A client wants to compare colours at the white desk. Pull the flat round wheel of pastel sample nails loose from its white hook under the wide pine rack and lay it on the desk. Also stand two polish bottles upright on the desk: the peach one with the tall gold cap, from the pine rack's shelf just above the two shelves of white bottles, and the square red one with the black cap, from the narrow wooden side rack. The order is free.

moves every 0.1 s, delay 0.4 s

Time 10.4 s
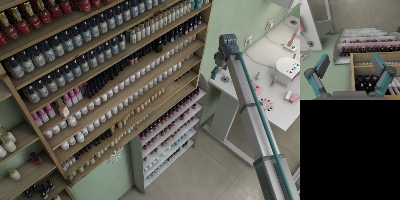C551 R599766515500600500428500431096e602715491

hold
R491506491502501502500
R476514478506503505500
R462522464509505508500
R454526457511506509483
R451527454512506510500
R452527455512506510500
R452527454512506511500
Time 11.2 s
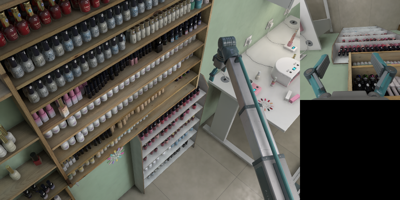C551 R595769512497600503427500432096e601716488

R453527454513506510500
R452527453513506510500
R452527453513506510500
R452527453513506510500
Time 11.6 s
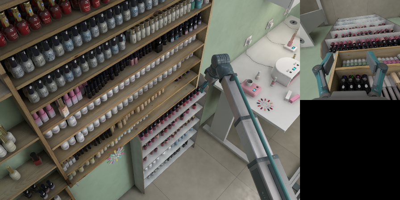C551 R580777497488598516422501437079e593725467

R453527453513505509500
R453526453513505509500
R453526453513504508500
R453526453513504509500
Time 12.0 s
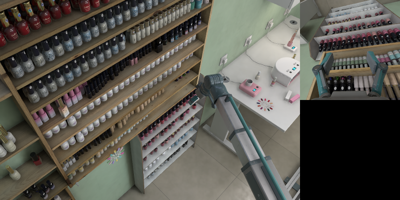C551 R565786483479593531418500443079e585736444

R453527453513503508500
R453526453513503508500
R453527453513502508500
R452527454513501508500
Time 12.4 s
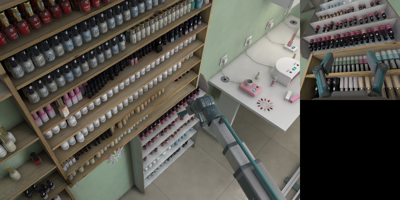C551 R550795468472585545415500447079e577747422

R452527454512500507500
R452526454512499507500
R451526454511499507500
R451527454511498507500
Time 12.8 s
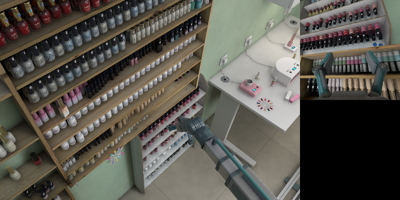C551 R535803453467575558413500450079e568759401

R450527455510497507500
R450528455510495506500
R449528456509494506500
R449528457509493506500
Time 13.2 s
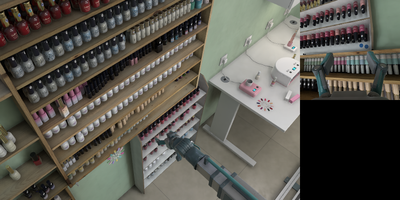C551 R519812438462564567413500450079e558771383

R448528457508492506500
R447529458507491506500
R447529458507490506500
R446529459506489506500
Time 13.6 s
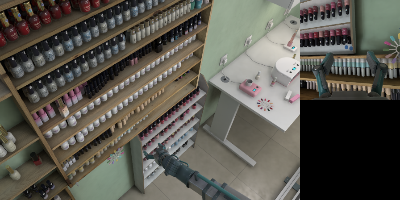C551 R504821424455553572415501447079e549783369

R446529460506488505500
R456524467504490504500
R473516479
hold
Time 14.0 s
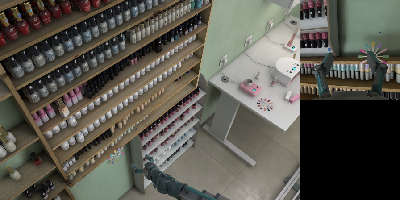C551 R487830411445543571421500439079e539795358

hold
R499500500500499500500
R500500500
hold
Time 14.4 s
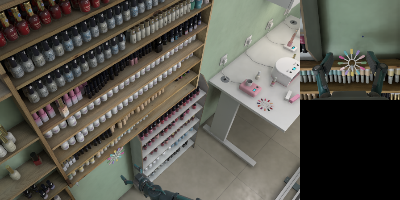C551 R474837401437538568427500432079e530806352

hold
R497500505504500503500
R492501510507501507500
R488501514511501510500
R485500515512500511500
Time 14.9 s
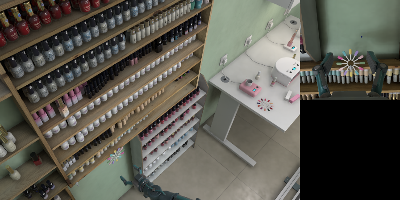C551 R474837401436538567428500431079e530806351

R484500515512500512500
R484499515512499512500
R484499516513499513500
R484499515513499512500
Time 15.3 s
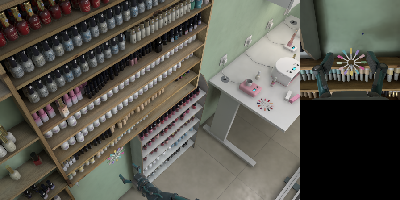C551 R471837404434528570427500432079e529810352

R487499512510500510500
R492500506506500506500
R497500502
hold
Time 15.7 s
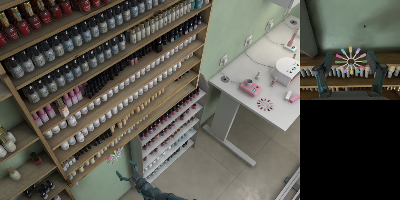C551 R466837409432510572427500431079e525819356

hold
hold
R494500506
R488500511499499500500
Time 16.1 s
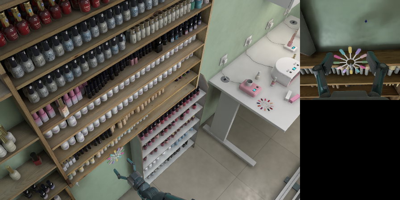C551 R464837411431500573427500431079e522825359

R485500514
R487501513
R489501511
R491500510
R494500507
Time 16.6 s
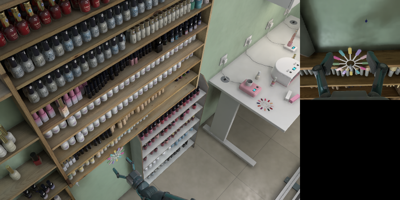C551 R462837413431500572428500431079e521826360

hold
hold
R500500501500500499481
hold
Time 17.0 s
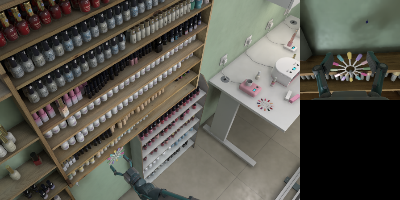C551 R458837417431500572428499431079e517826364

hold
R500500500500500500500
hold
R499500500500500500493
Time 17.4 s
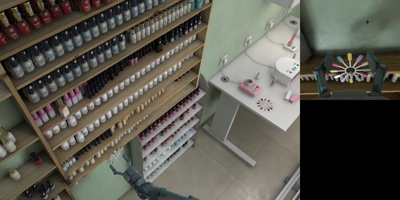C551 R458837417431501572428500431079e516826365

hold
hold
hold
hold
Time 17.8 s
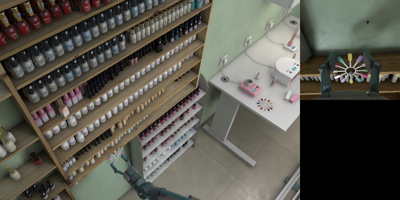C551 R458837417431501572428500431064e516826365

R500496499
R500492499
R501490498
R503492497
R508495492
R514497486
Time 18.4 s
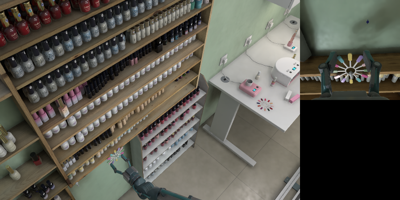C551 R458837417431501572428500431063e516825365

R526497476
R534496470
R530496475
R518497485
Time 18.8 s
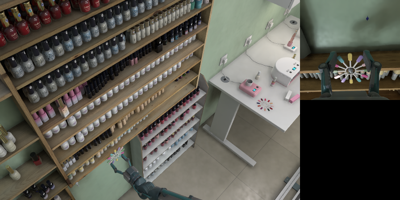C551 R459834416431501572428500431063e517823364

hold
hold
hold
hold
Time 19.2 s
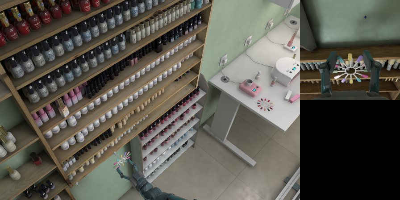C551 R468833408431501572428500431063e526821356

R524500502498506499500
R547500503496513497500
R568500504494518496500
R575500505493520495500
R576502508492521495500
R576502510491521495500
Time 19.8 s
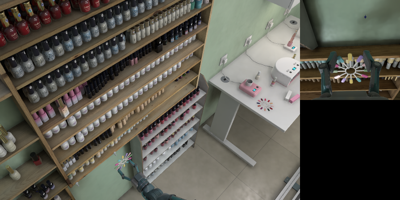C551 R470833407431501573427500431063e528821355

R576503513491520495500
R575503516490519495500
R574504518490518496500
R574504520489517496500
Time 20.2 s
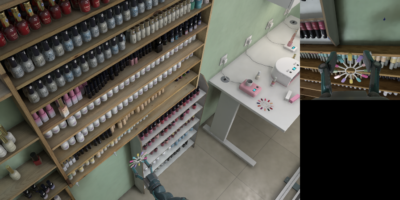C551 R492833409447509584415499447063e541816350

R573505522489516497500
R572505524488515497500
R571505525488514498500
R570505526488514498500
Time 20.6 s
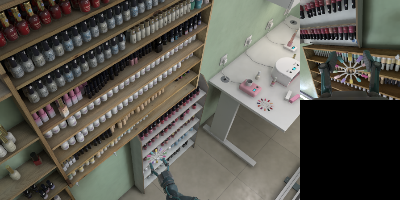C551 R515834414466521592406499466063e553810349

R570505527488513498500
R569506529488513499500
R569506530488512499500
R568506531488512500500
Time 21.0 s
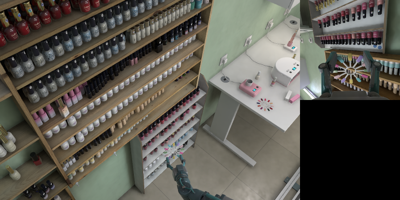C551 R538836421482533593402499481063e565805354

R568506531488511500500
R567507532488511500500
R567506532488510500500
R566506533487510501500
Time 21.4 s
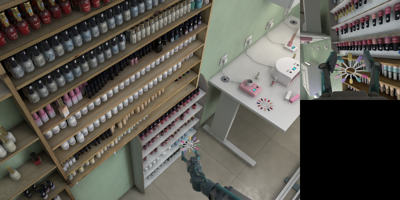C551 R561837430495545589400499495063e577801362

R566506533487509501500
R566506534487509502500
R566507534488509502500
R565506535488509502500
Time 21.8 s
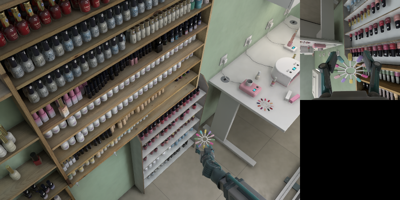C551 R582839440505557582400499507063e590797373

R565507534488508502500
R565506535488508502500
R565506534488508503500
R565506534488508503500
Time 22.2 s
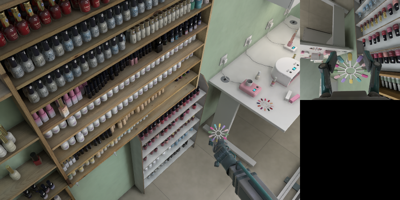C551 R603841451512568572401499517063e603794388

R565506534488507503500
R565506534488507504500
R566505534488507504500
R566505534488507504500
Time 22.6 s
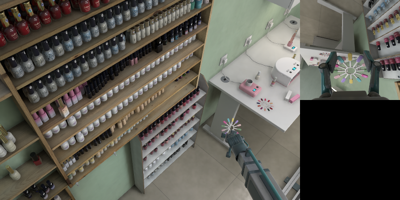C551 R624844462516578561403499526063e618792404

R566506533488507504500
R566505533488507504500
R566505532489508505500
R567505532489508505500
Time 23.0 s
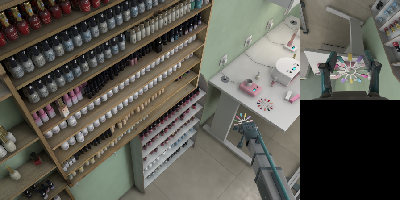C551 R644846473516586549406499534063e634791421

R567505532489507505500
R567505531489507505500
R567504530489507505500
R567504529490507506500
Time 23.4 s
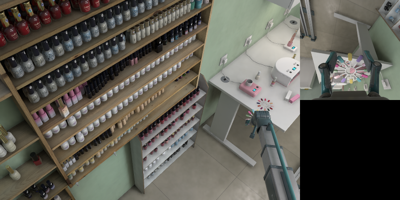C551 R665847484515592536409499541063e653790439

R568503528490507506500
R569503527490507506500
R569503526490507506500
R569503526491508506500
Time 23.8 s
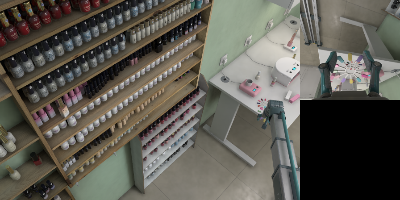C551 R686849494512597523412500548063e673790457

R569503525491508506500
R566502524491507506500
R548501517493505504500
R527500510
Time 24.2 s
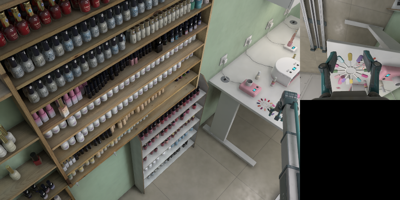C551 R708850503507599511416499555063e696790473

R510500503
hold
hold
hold
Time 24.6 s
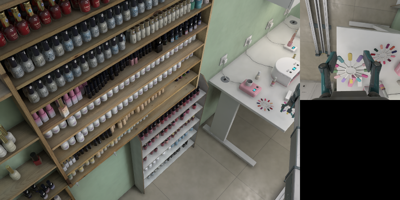C551 R729851511501600501421500561063e718790487

R501517511
R503533521
R505548530
R505553532
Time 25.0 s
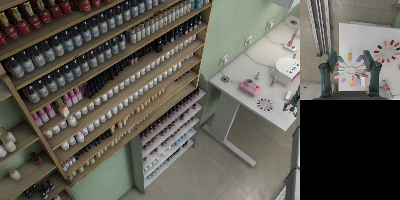C551 R731851511500600500421500562063e720790489

R504549525
R503542517
R502532508
R501521504500500501512
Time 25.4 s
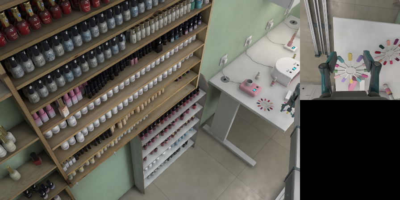C551 R732861518500600500421500562063e721797494

R500512501
R500505500
hold
hold
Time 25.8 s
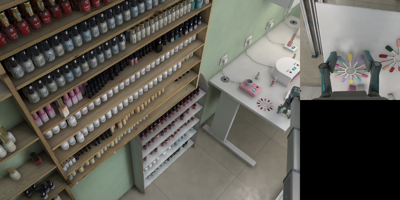C551 R733874523500600500421500562063e723810501

hold
hold
hold
R497477499501500499500
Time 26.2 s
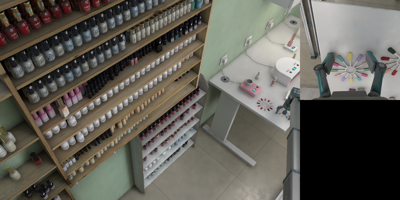C551 R733876523499600500421500562076e723813501

R491457496502499498500
R474448488503497497500
R458455479504495497500
R444466473505493497500
R438473470506492496500
R436475469506492496500
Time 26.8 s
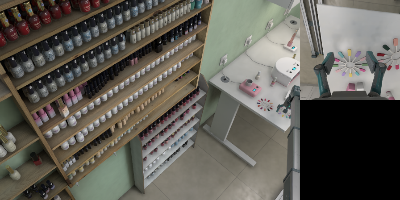C551 R732868523501600501421500562076e722808501

R436476469507491496462
R436476469507491496500
R435476469507491496500
R435476468506492497500
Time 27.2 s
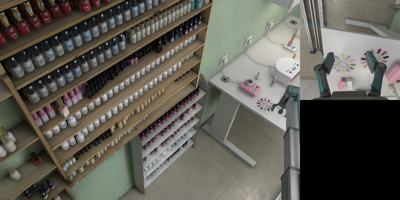C551 R715857515504600507417500556076e706797490

R435476469506492497500
R435476468506492497500
R436476469507492497500
R435476468507492497500
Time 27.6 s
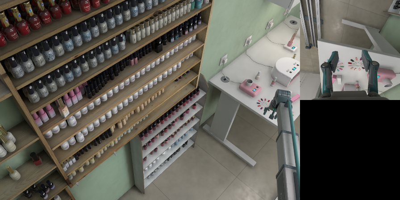C551 R694849505508599515412500547050e685790474

R436476469507492498500
R435476469507491498500
R436476469507491498500
R435477469507491498500
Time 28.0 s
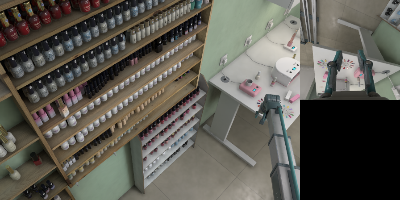C551 R674841494510597522408500539038e666784459

R435477469507492498500
R435476469507492498500
R435476469508492499500
R435476468508491499500
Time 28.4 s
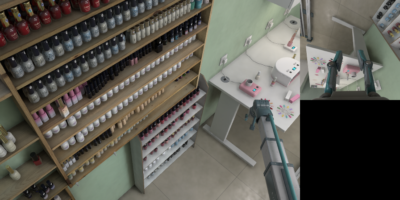C551 R653834485510595531405500530038e647778444

R435476468507491499500
R435476469507491499500
R435476469507492499500
R435476469508492500500
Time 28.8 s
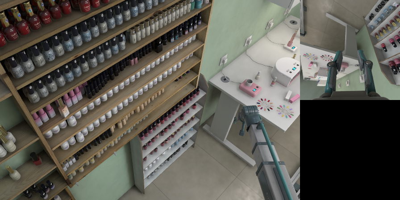C551 R632826475509592539402500522038e630772429

R435476469508492500500
R435476469508491500500
R435476469507491500500
R435476469507491500500
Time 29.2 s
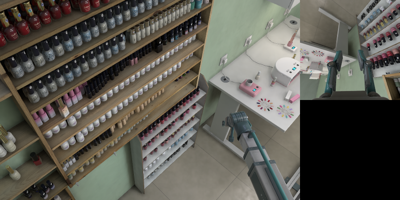C551 R612818464506588547401500513038e614767415

R435476468507492500500
R435476468508492500500
R435476468508492501500
R435476469508491501500
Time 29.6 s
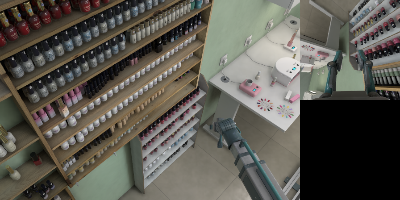C551 R591811454502584555400500503038e600763401

R435476469507491501500
R435476469507491501500
R435476469507491501500
R434476469508491502500
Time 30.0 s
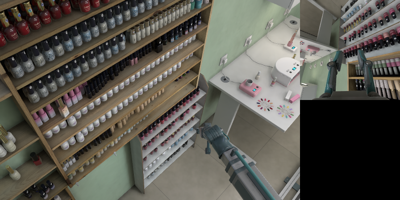C551 R571803444497579562400500495038e585759388

R434476469508491502500
R434476468507492502500
R435476468507492502500
R435476468507491502500
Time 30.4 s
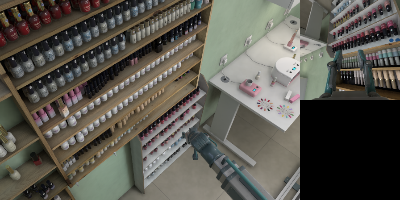C551 R550795434490574567401500485038e572755377

R435475469508491503500
R434476468507491503500
R434476468507491503500
R434476468507491503500
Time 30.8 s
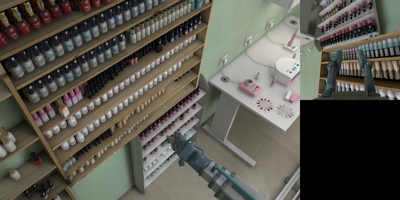C551 R529788424483568572403500477038e559752367

R435475469507491503500
R435475469507491503500
R434476468507492503500
R434476468507492503500
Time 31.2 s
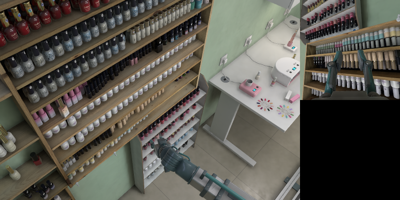C551 R508780414474561575405500467038e545748358

R434476468507492504500
R434476468507491504500
R435476468507491504500
R435475468507491504500
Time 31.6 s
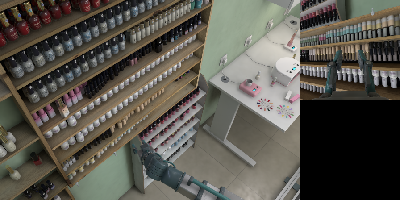C551 R488772404465554576409500459038e531745350

R434475468506491504500
R434475468506491504500
R434476468506491504500
R434476468506491505500
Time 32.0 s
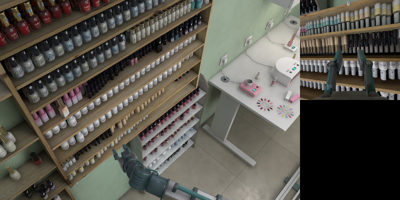C551 R467764393456547577413500451038e516742342

R435476468506491505500
R435476468506492505500
R435475468506492505500
R434475467506492505500
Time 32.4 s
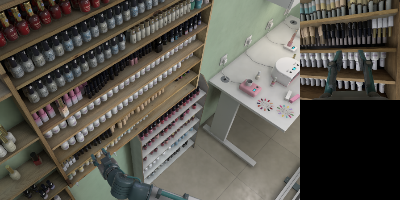C551 R446756383447540575418500443038e501738334

R434475467506491505500
R434475468506491505500
R438477469506491505500
R455483478
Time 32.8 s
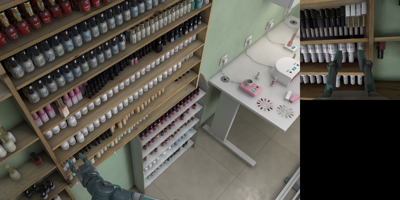C551 R425749373439532572423499436038e486735327

R475490487
R491496495
hold
hold
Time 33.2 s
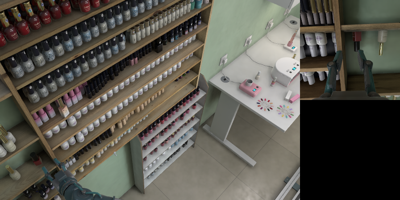C551 R405741363431524568430500429038e470732321

hold
R492505509
R485510517
R477513525500501500500
R475513527
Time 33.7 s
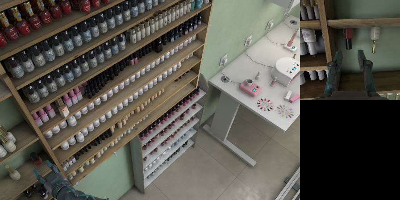C551 R400739360429522567431500427038e465731319

R475509526
R476505525
R479501522
R483500517
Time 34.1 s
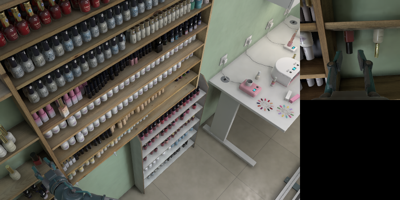C551 R396742366430522567431500428038e462733322

R489500510
R495500505
hold
R500500501500500500462
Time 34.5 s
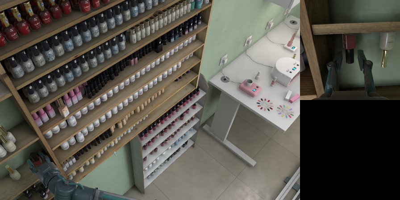C551 R388744373430522568431500428038e453734329

hold
R500500500
hold
hold
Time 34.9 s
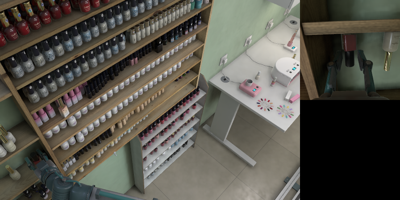C551 R386744375430522568431500428038e451734332

hold
R500499500
R500496500
R500493500
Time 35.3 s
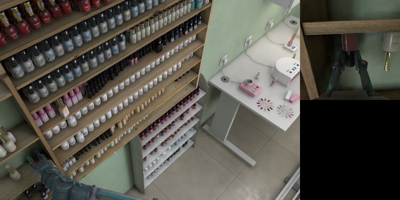C551 R386744375430522568431500428020e451734332

R500493500
R500495500
hold
hold
hold
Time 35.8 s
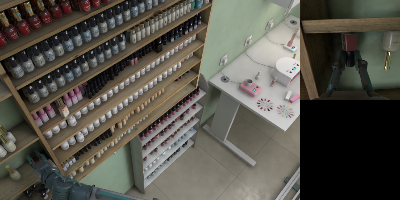C551 R386743375430522568431500428020e451734332

R508499493500501500500
R516499485
R522499478
R525499475
R525500474
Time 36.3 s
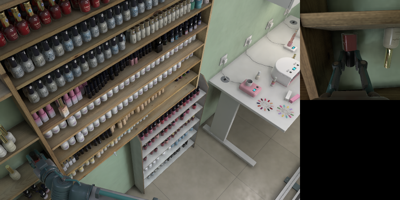C551 R386742375430522568431500428020e450733332

R528501474500501500500
R537503477500502500500
R546507482500503500500
R555512498500505500500
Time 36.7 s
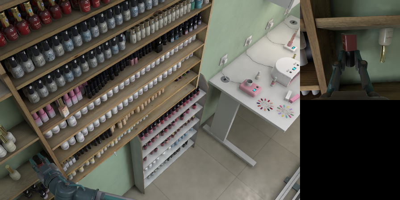C551 R392741370430522568430500429020e456732327

R561518515500508500500
R564521529500510500500
R565523534500510500500
R565523535500511500500
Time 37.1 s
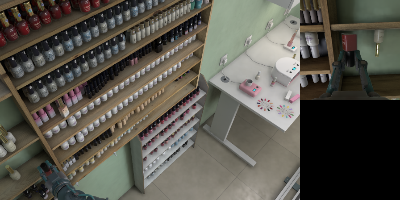C551 R403742362431522569429500430020e466733319

R565523535500511500500
R565523535500511500500
R565523536500511500500
R565522535500510500500
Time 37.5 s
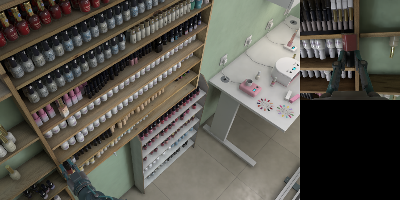C551 R422748369438522575423500436020e482739322

R565523535500510500500
R565523534500510500500
R565523535500511500500
R565523535500511500500
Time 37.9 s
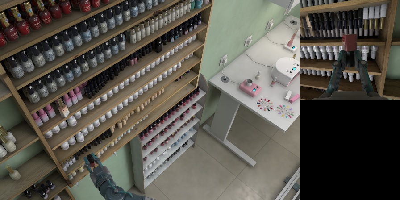C551 R443756380447522582416500446020e497746328

R565523535500511500500
R565523534500510500500
R566522534500510500500
R566523534500510500500
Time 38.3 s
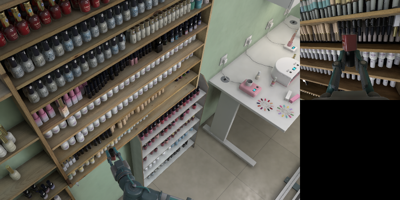C551 R463763391456522587411500455020e512752334

R565523534500510499500
R565523534500510499500
R565523534499510500500
R566523534499510500500
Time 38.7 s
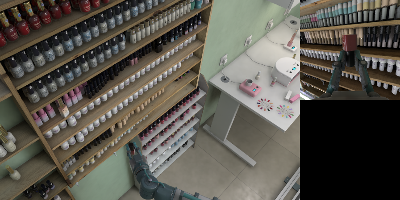C551 R484770402466522591406500465020e526758341

R566522534500511500500
R566522533500511500500
R565523533500510500500
R565523533500510500500
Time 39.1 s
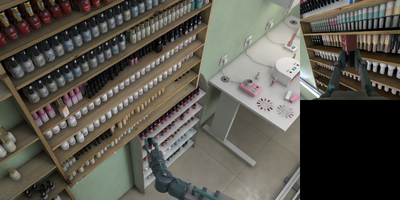C551 R505778414476522595403500475020e540764347

R566523534500510500500
R566523534500510500500
R566523533500510500500
R565523533499510500500
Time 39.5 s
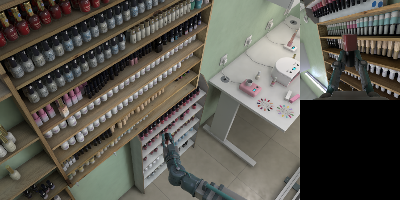C551 R525785425486522597401500486020e553770355

R565522533499510500500
R566522533499510500500
R566522533500509500500
R566523533500509500500
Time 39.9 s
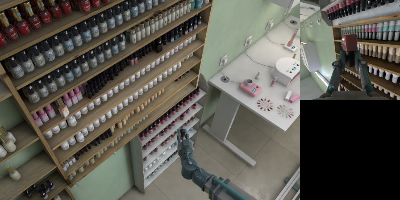C551 R546792436497522598400500497020e565776362

R565523533500509500500
R565523533500510500500
R565523533500509500500
R566522532500509500500
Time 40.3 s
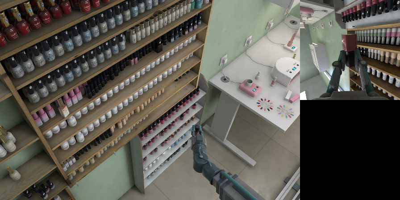C551 R567799446507522597400499507020e577781371

R566523532500509500500
R566522532500509500500
R566523533500509500500
R566523533499509500500
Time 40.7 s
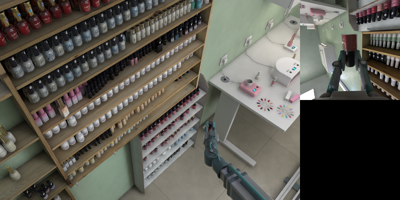C551 R588807457516522596401499517020e589787381

R566523533500509500500
R565522532500509500500
R566522532500509499500
R566523532500509499500
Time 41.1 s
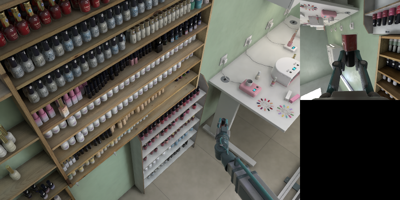C551 R609814468525522594403499526020e601794391

R566523532500509500500
R565523532500509500500
R566522532500508500500
R566522532499508500500
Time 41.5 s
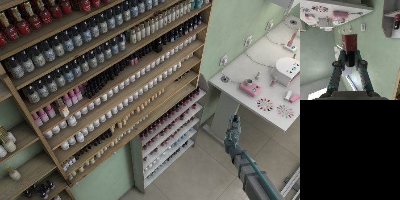C551 R630821478534522592406499535020e614800403

R566523532500508500500
R566523532500508500500
R566523532500508500500
R566523531500508500500
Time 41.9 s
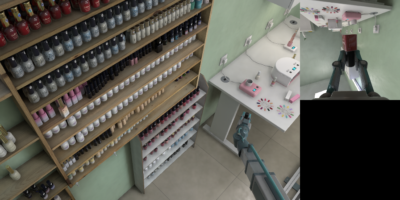C551 R650829489542522588410500543020e627807416

R566522531500508500500
R565522531500508500500
R562521530500508500500
R546516522
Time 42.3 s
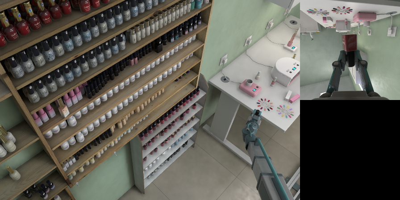C551 R671836499550522584414500551020e641814428

hold
hold
hold
hold
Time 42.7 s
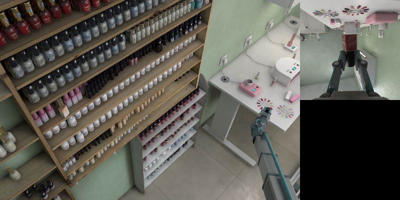C551 R692843509557522579419500558020e656821441

hold
R520506510499502500500
R539514520499504500500
R552525527499505500500
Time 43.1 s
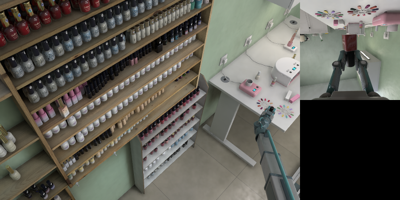C551 R699845512559522578420500560020e661823445

R549534527500504500500
R536539521500503500500
R522540515
R511535509
R505526504500500500519
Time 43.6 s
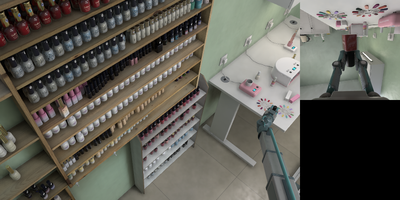C551 R708849517561523576422500563020e667826451

hold
R500507500
hold
hold
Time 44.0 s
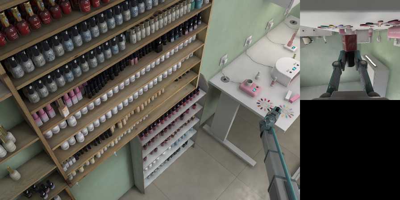C551 R717861523563523574424500565020e675838459

hold
hold
hold
R489495487
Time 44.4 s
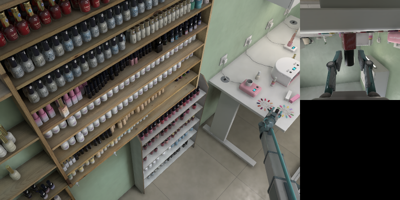C551 R717865523563522574424500564039e676841459

R478489474
R465482465
R458476464500499500500
R450471468501496500500
R445466471501495500500
R441462474501493500500
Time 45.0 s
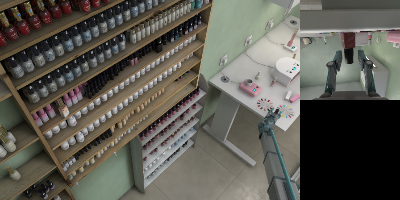C551 R715864521563523574424500564039e673840456

R440461476501493500500
R439461476501492499500
R439461476501492499484
R439460476501492499500
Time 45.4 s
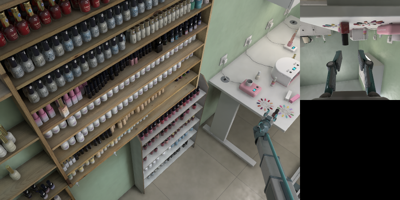C551 R700855510561522576422500562039e661832444

R439460476501492500500
R439460475501492499500
R439460475501492500500
R439460475501492499500
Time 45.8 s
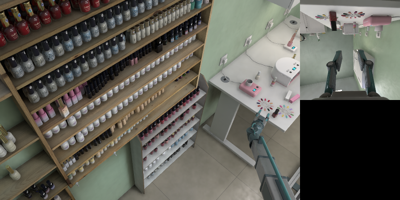C551 R681843502554521581417500556039e647821433

R439461475501492500500
R439461475501492499500
R439461475501491499500
R439461475501491499500
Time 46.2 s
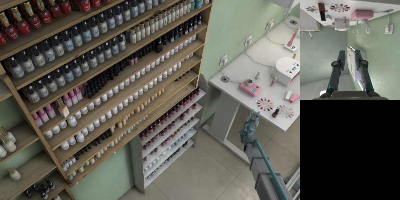C551 R661830494547520586413500548023e634809422

R440460475501491500500
R440460475502491500500
R439460474502491500500
R439461474502490500500
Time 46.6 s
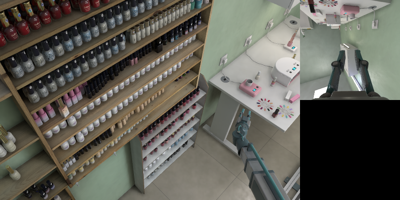C551 R642818486540519590409500541023e621799411

R439460474501490499500
R440460474501490499500
R440460474501490499500
R440460473502490500500
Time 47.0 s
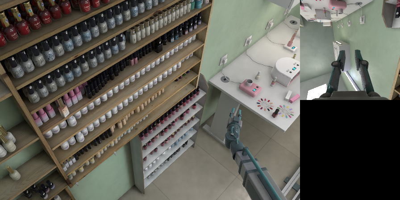C551 R623805478531518593405500532023e610788401

R439461473502490500500
R439460473502490500500
R440460473502490500500
R440460473502490500500
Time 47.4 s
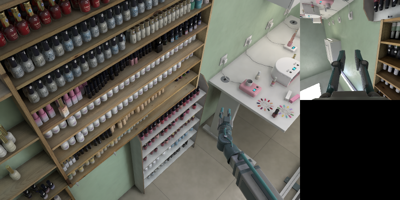C551 R604792469522517596402500522023e599778391

R440461473502489500500
R440460473502489500500
R440460472502489500500
R440460472502489500500
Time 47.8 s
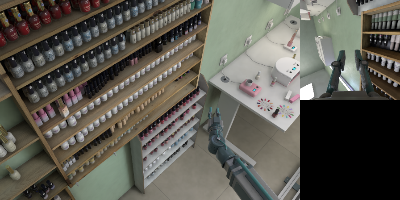C551 R584780460511515598401500512023e589768382

R440460472502489500500
R440460472502489500500
R440460472502489500500
R440460471502488500500
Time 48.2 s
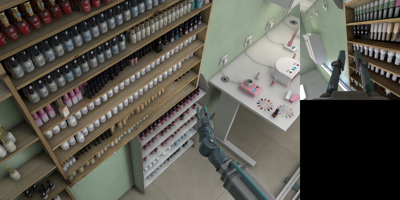C551 R565767452500514599400500500023e579759374

R440461471502488500500
R440460471502488501500
R440460471502488501500
R440460471502488501500
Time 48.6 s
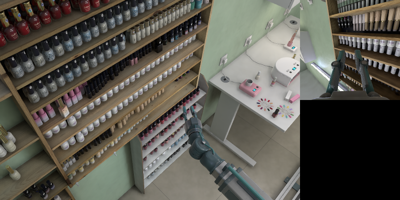C551 R546754442489512599401500489023e569750367

R441460470502488500500
R441460470502487500500
R441460470502487501500
R441461470502487501500
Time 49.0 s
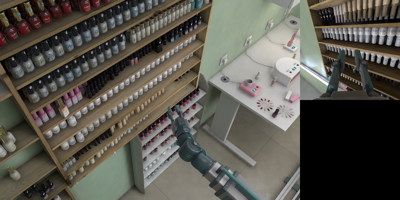C551 R527741433476510597403500476023e559740362

R441460470502487501500
R441460469502487501500
R441460469502487501500
R441460469502487501500
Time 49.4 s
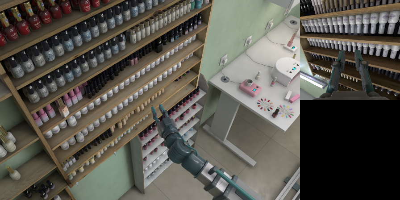C551 R508729423464509593407500464023e548731356

R441460468502487501500
R441460468502486501500
R442460468502486502500
R442460468502486502500
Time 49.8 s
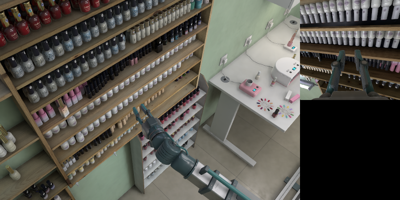C551 R490716414451507587413500451023e538721352

R442459467501486502500
R442460467501486501500
R442460467501485501500
R442460467502485502500
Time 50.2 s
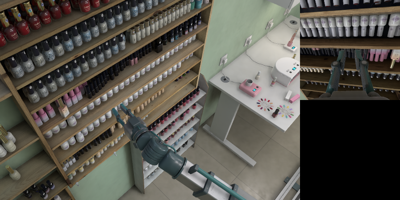C551 R471704403439504579421500439023e526711348

R445462469502486502500
R460472477
R478484487501494501500
hold
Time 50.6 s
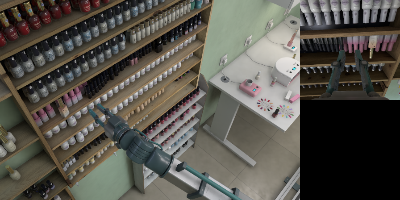C551 R453691393428503569431500428023e514700345

hold
R500500500
hold
R495503505
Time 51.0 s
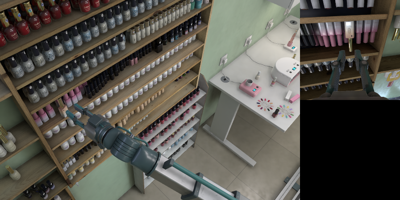C551 R438681385420500560440500420023e505692343

R486509513
R477511521
R471510525
R471505523
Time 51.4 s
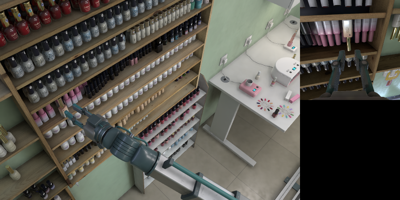C551 R438680384419500559441500419023e505692343

R475502519
R482501513
R490500508
hold
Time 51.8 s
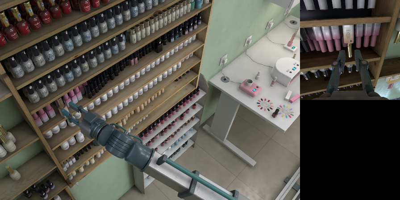C551 R432683390419500559441500419023e499694348

R499500501
R500500500500500500477
hold
hold
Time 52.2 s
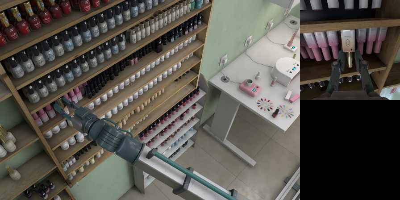C551 R426684395419500559441500419023e493694352

hold
hold
hold
R500499500
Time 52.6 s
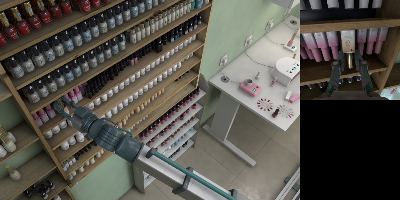C551 R425684395419500559441500419020e492694352

R500496500
R500495500
hold
hold
hold
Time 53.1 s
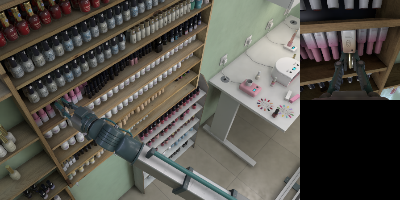C551 R425684395419500559441500419012e492694352

hold
R508500494
R518500487
R531501480500501500500
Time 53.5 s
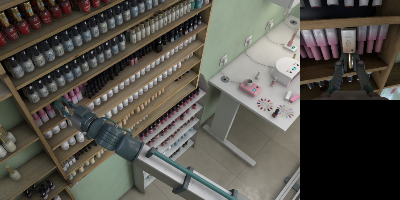C551 R425683395419500559441500419012e492693352

R541503478500502500500
R549512489500506499500
R555522505500510500500
R558530519500514500500
R559534528500516500500
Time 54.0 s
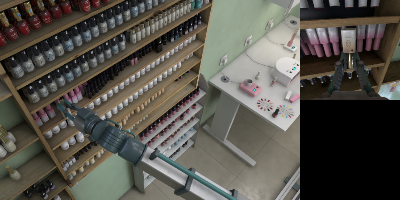C551 R430683392419500559441500419012e496693350

R559535531500516500500
R560535532500516500500
R560535531500516500500
R560536531500516500500
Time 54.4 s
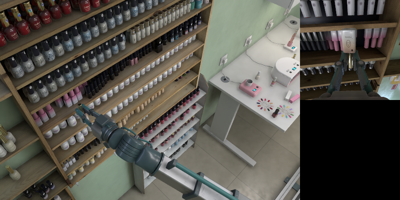C551 R446688391425500566434500425012e510698345

R560536530500516500500
R560535530500516500500
R560536530500516500500
R560535530500515500500
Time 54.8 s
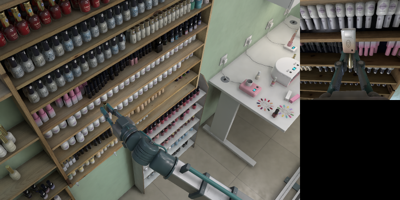C551 R465699401437500578422500437012e521709347

R560536529499515500500
R561535529499514500500
R561536529499514500500
R561536529500514500500
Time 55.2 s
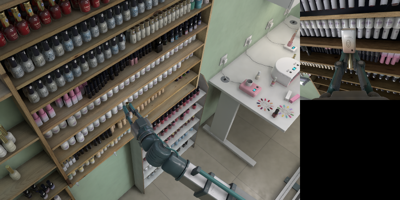C551 R484710411452500587413500452012e532719350

R561536528500514500500
R560535527500514500500
R561535527500513500500
R561535527500513500500
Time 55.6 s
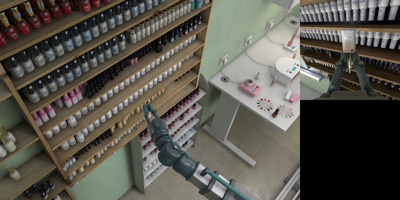C551 R503722420466500594406500466012e543729354

R561536527500513500500
R561536527499513500500
R561536527499512500500
R561535526499512500500
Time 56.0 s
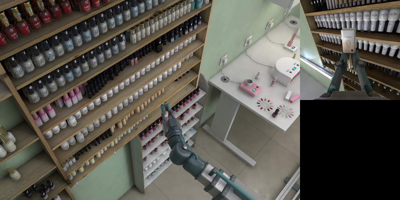C551 R522733429480500598402500480012e553738358

R562535526500512500500
R562535525500512500500
R562536525500512500500
R561536525499511500500
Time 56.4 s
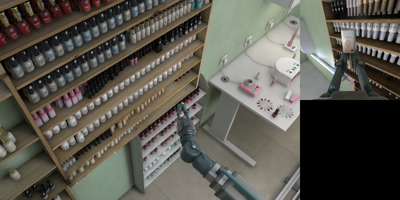C551 R541745438493500600400500493012e563748364

R561536525499511500500
R562535525499511500500
R562535525500511500500
R562535524500510500500
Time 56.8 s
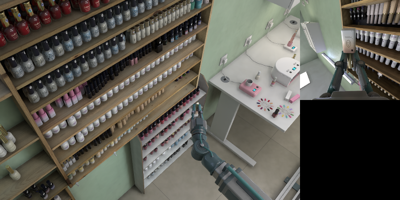C551 R561756447506499600400500506012e573757370

R562535524500510500500
R562535524499510500500
R562535524499510500500
R562536523499510500500
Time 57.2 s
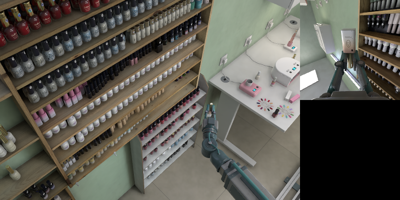C551 R581767455518500598402500518012e583766377

R562536523500509500500
R562536523500509500500
R562535523500509500500
R563535523499509500500
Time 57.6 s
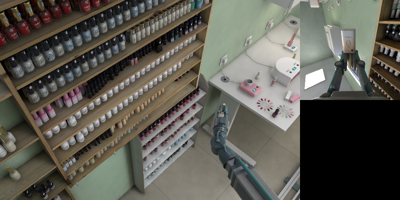C551 R600778463528500596404500528012e594775385

R563535522499509500500
R563536522499509500500
R562535522500508500500
R562535522500508501500
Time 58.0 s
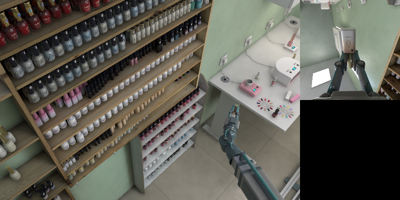C551 R620790470537500593407500537012e605784394

R563535522500508501500
R563535522500508501500
R563535521500508500500
R563535521500507500500
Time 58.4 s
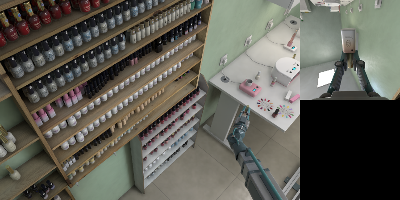C551 R640801478546500589411501546012e617794404

R563535521500507500500
R563535521500507500500
R563535521500507500500
R563535520500507500500
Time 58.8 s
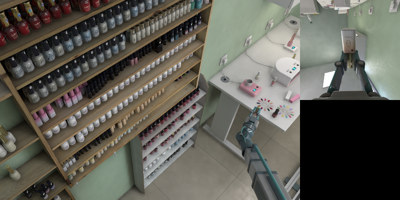C551 R660812485553500585415500553012e630803413

R563535521499506500500
R563535520499506500500
R563535520500506500500
R563535520500506500500
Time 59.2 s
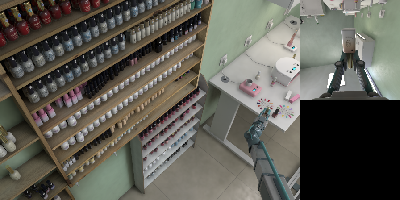C551 R680823492559500581419500559012e644814423

R563535520500506500500
R562536520500505500500
R555539519500505500500
R546542517
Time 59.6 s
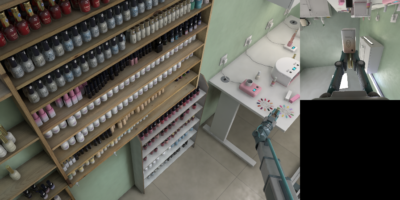C551 R700834499564500577423500564012e659824433

R532543515
R521541511
R510534507
R504524504500501501519
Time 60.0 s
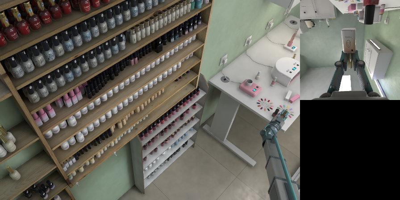C551 R720846505569500573427500569012e674835442

R501515501
hold
hold
hold
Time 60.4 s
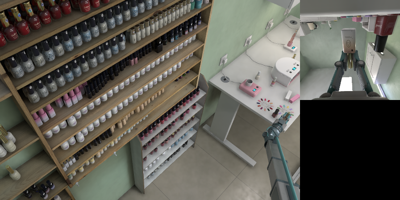C551 R728859509570500572428500570012e681847448

hold
hold
hold
R489497489500499499500
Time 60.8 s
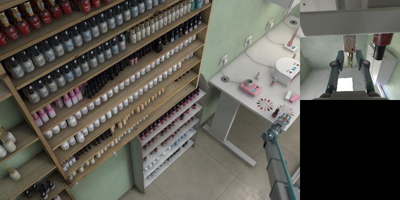C551 R728863510570500571429500570031e681850449

R478494478499499500500
R469488469496498502500
R467483467492498506500
R471479471488497510500
R476477475485497514500
R480476480483496515500
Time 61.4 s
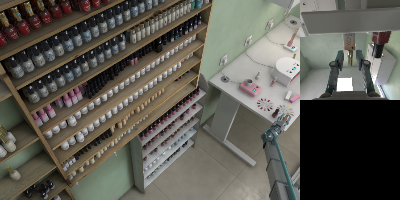C551 R726862507570500571429500570031e679850446

R482475483483496516500
R484478486485496514500
R487481489488496512500
R489485490490497509500
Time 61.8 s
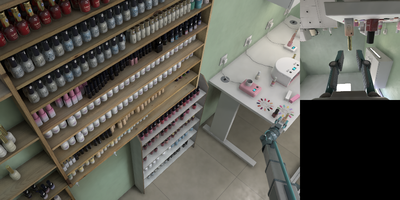C551 R717856497568514572427501568031e672837435

R491487492491497508500
R493491494493498506500
hold
R498498499
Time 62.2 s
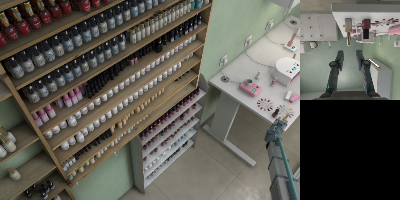C551 R711849492561537570424501565031e670819430

hold
hold
hold
hold
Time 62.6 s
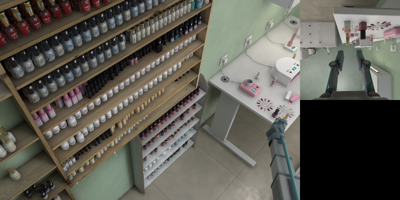C551 R709846490556547569422501563031e670811429

hold
hold
hold
hold
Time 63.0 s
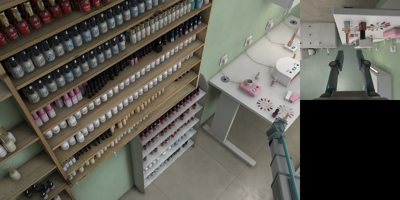C551 R709846490556547568422501563031e670810429

hold
hold
hold
hold
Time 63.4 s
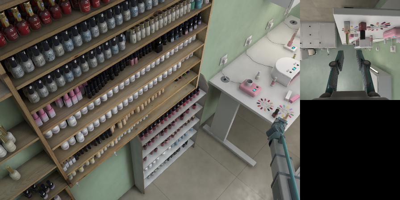C551 R709846490556547568422501563031e670810429

done
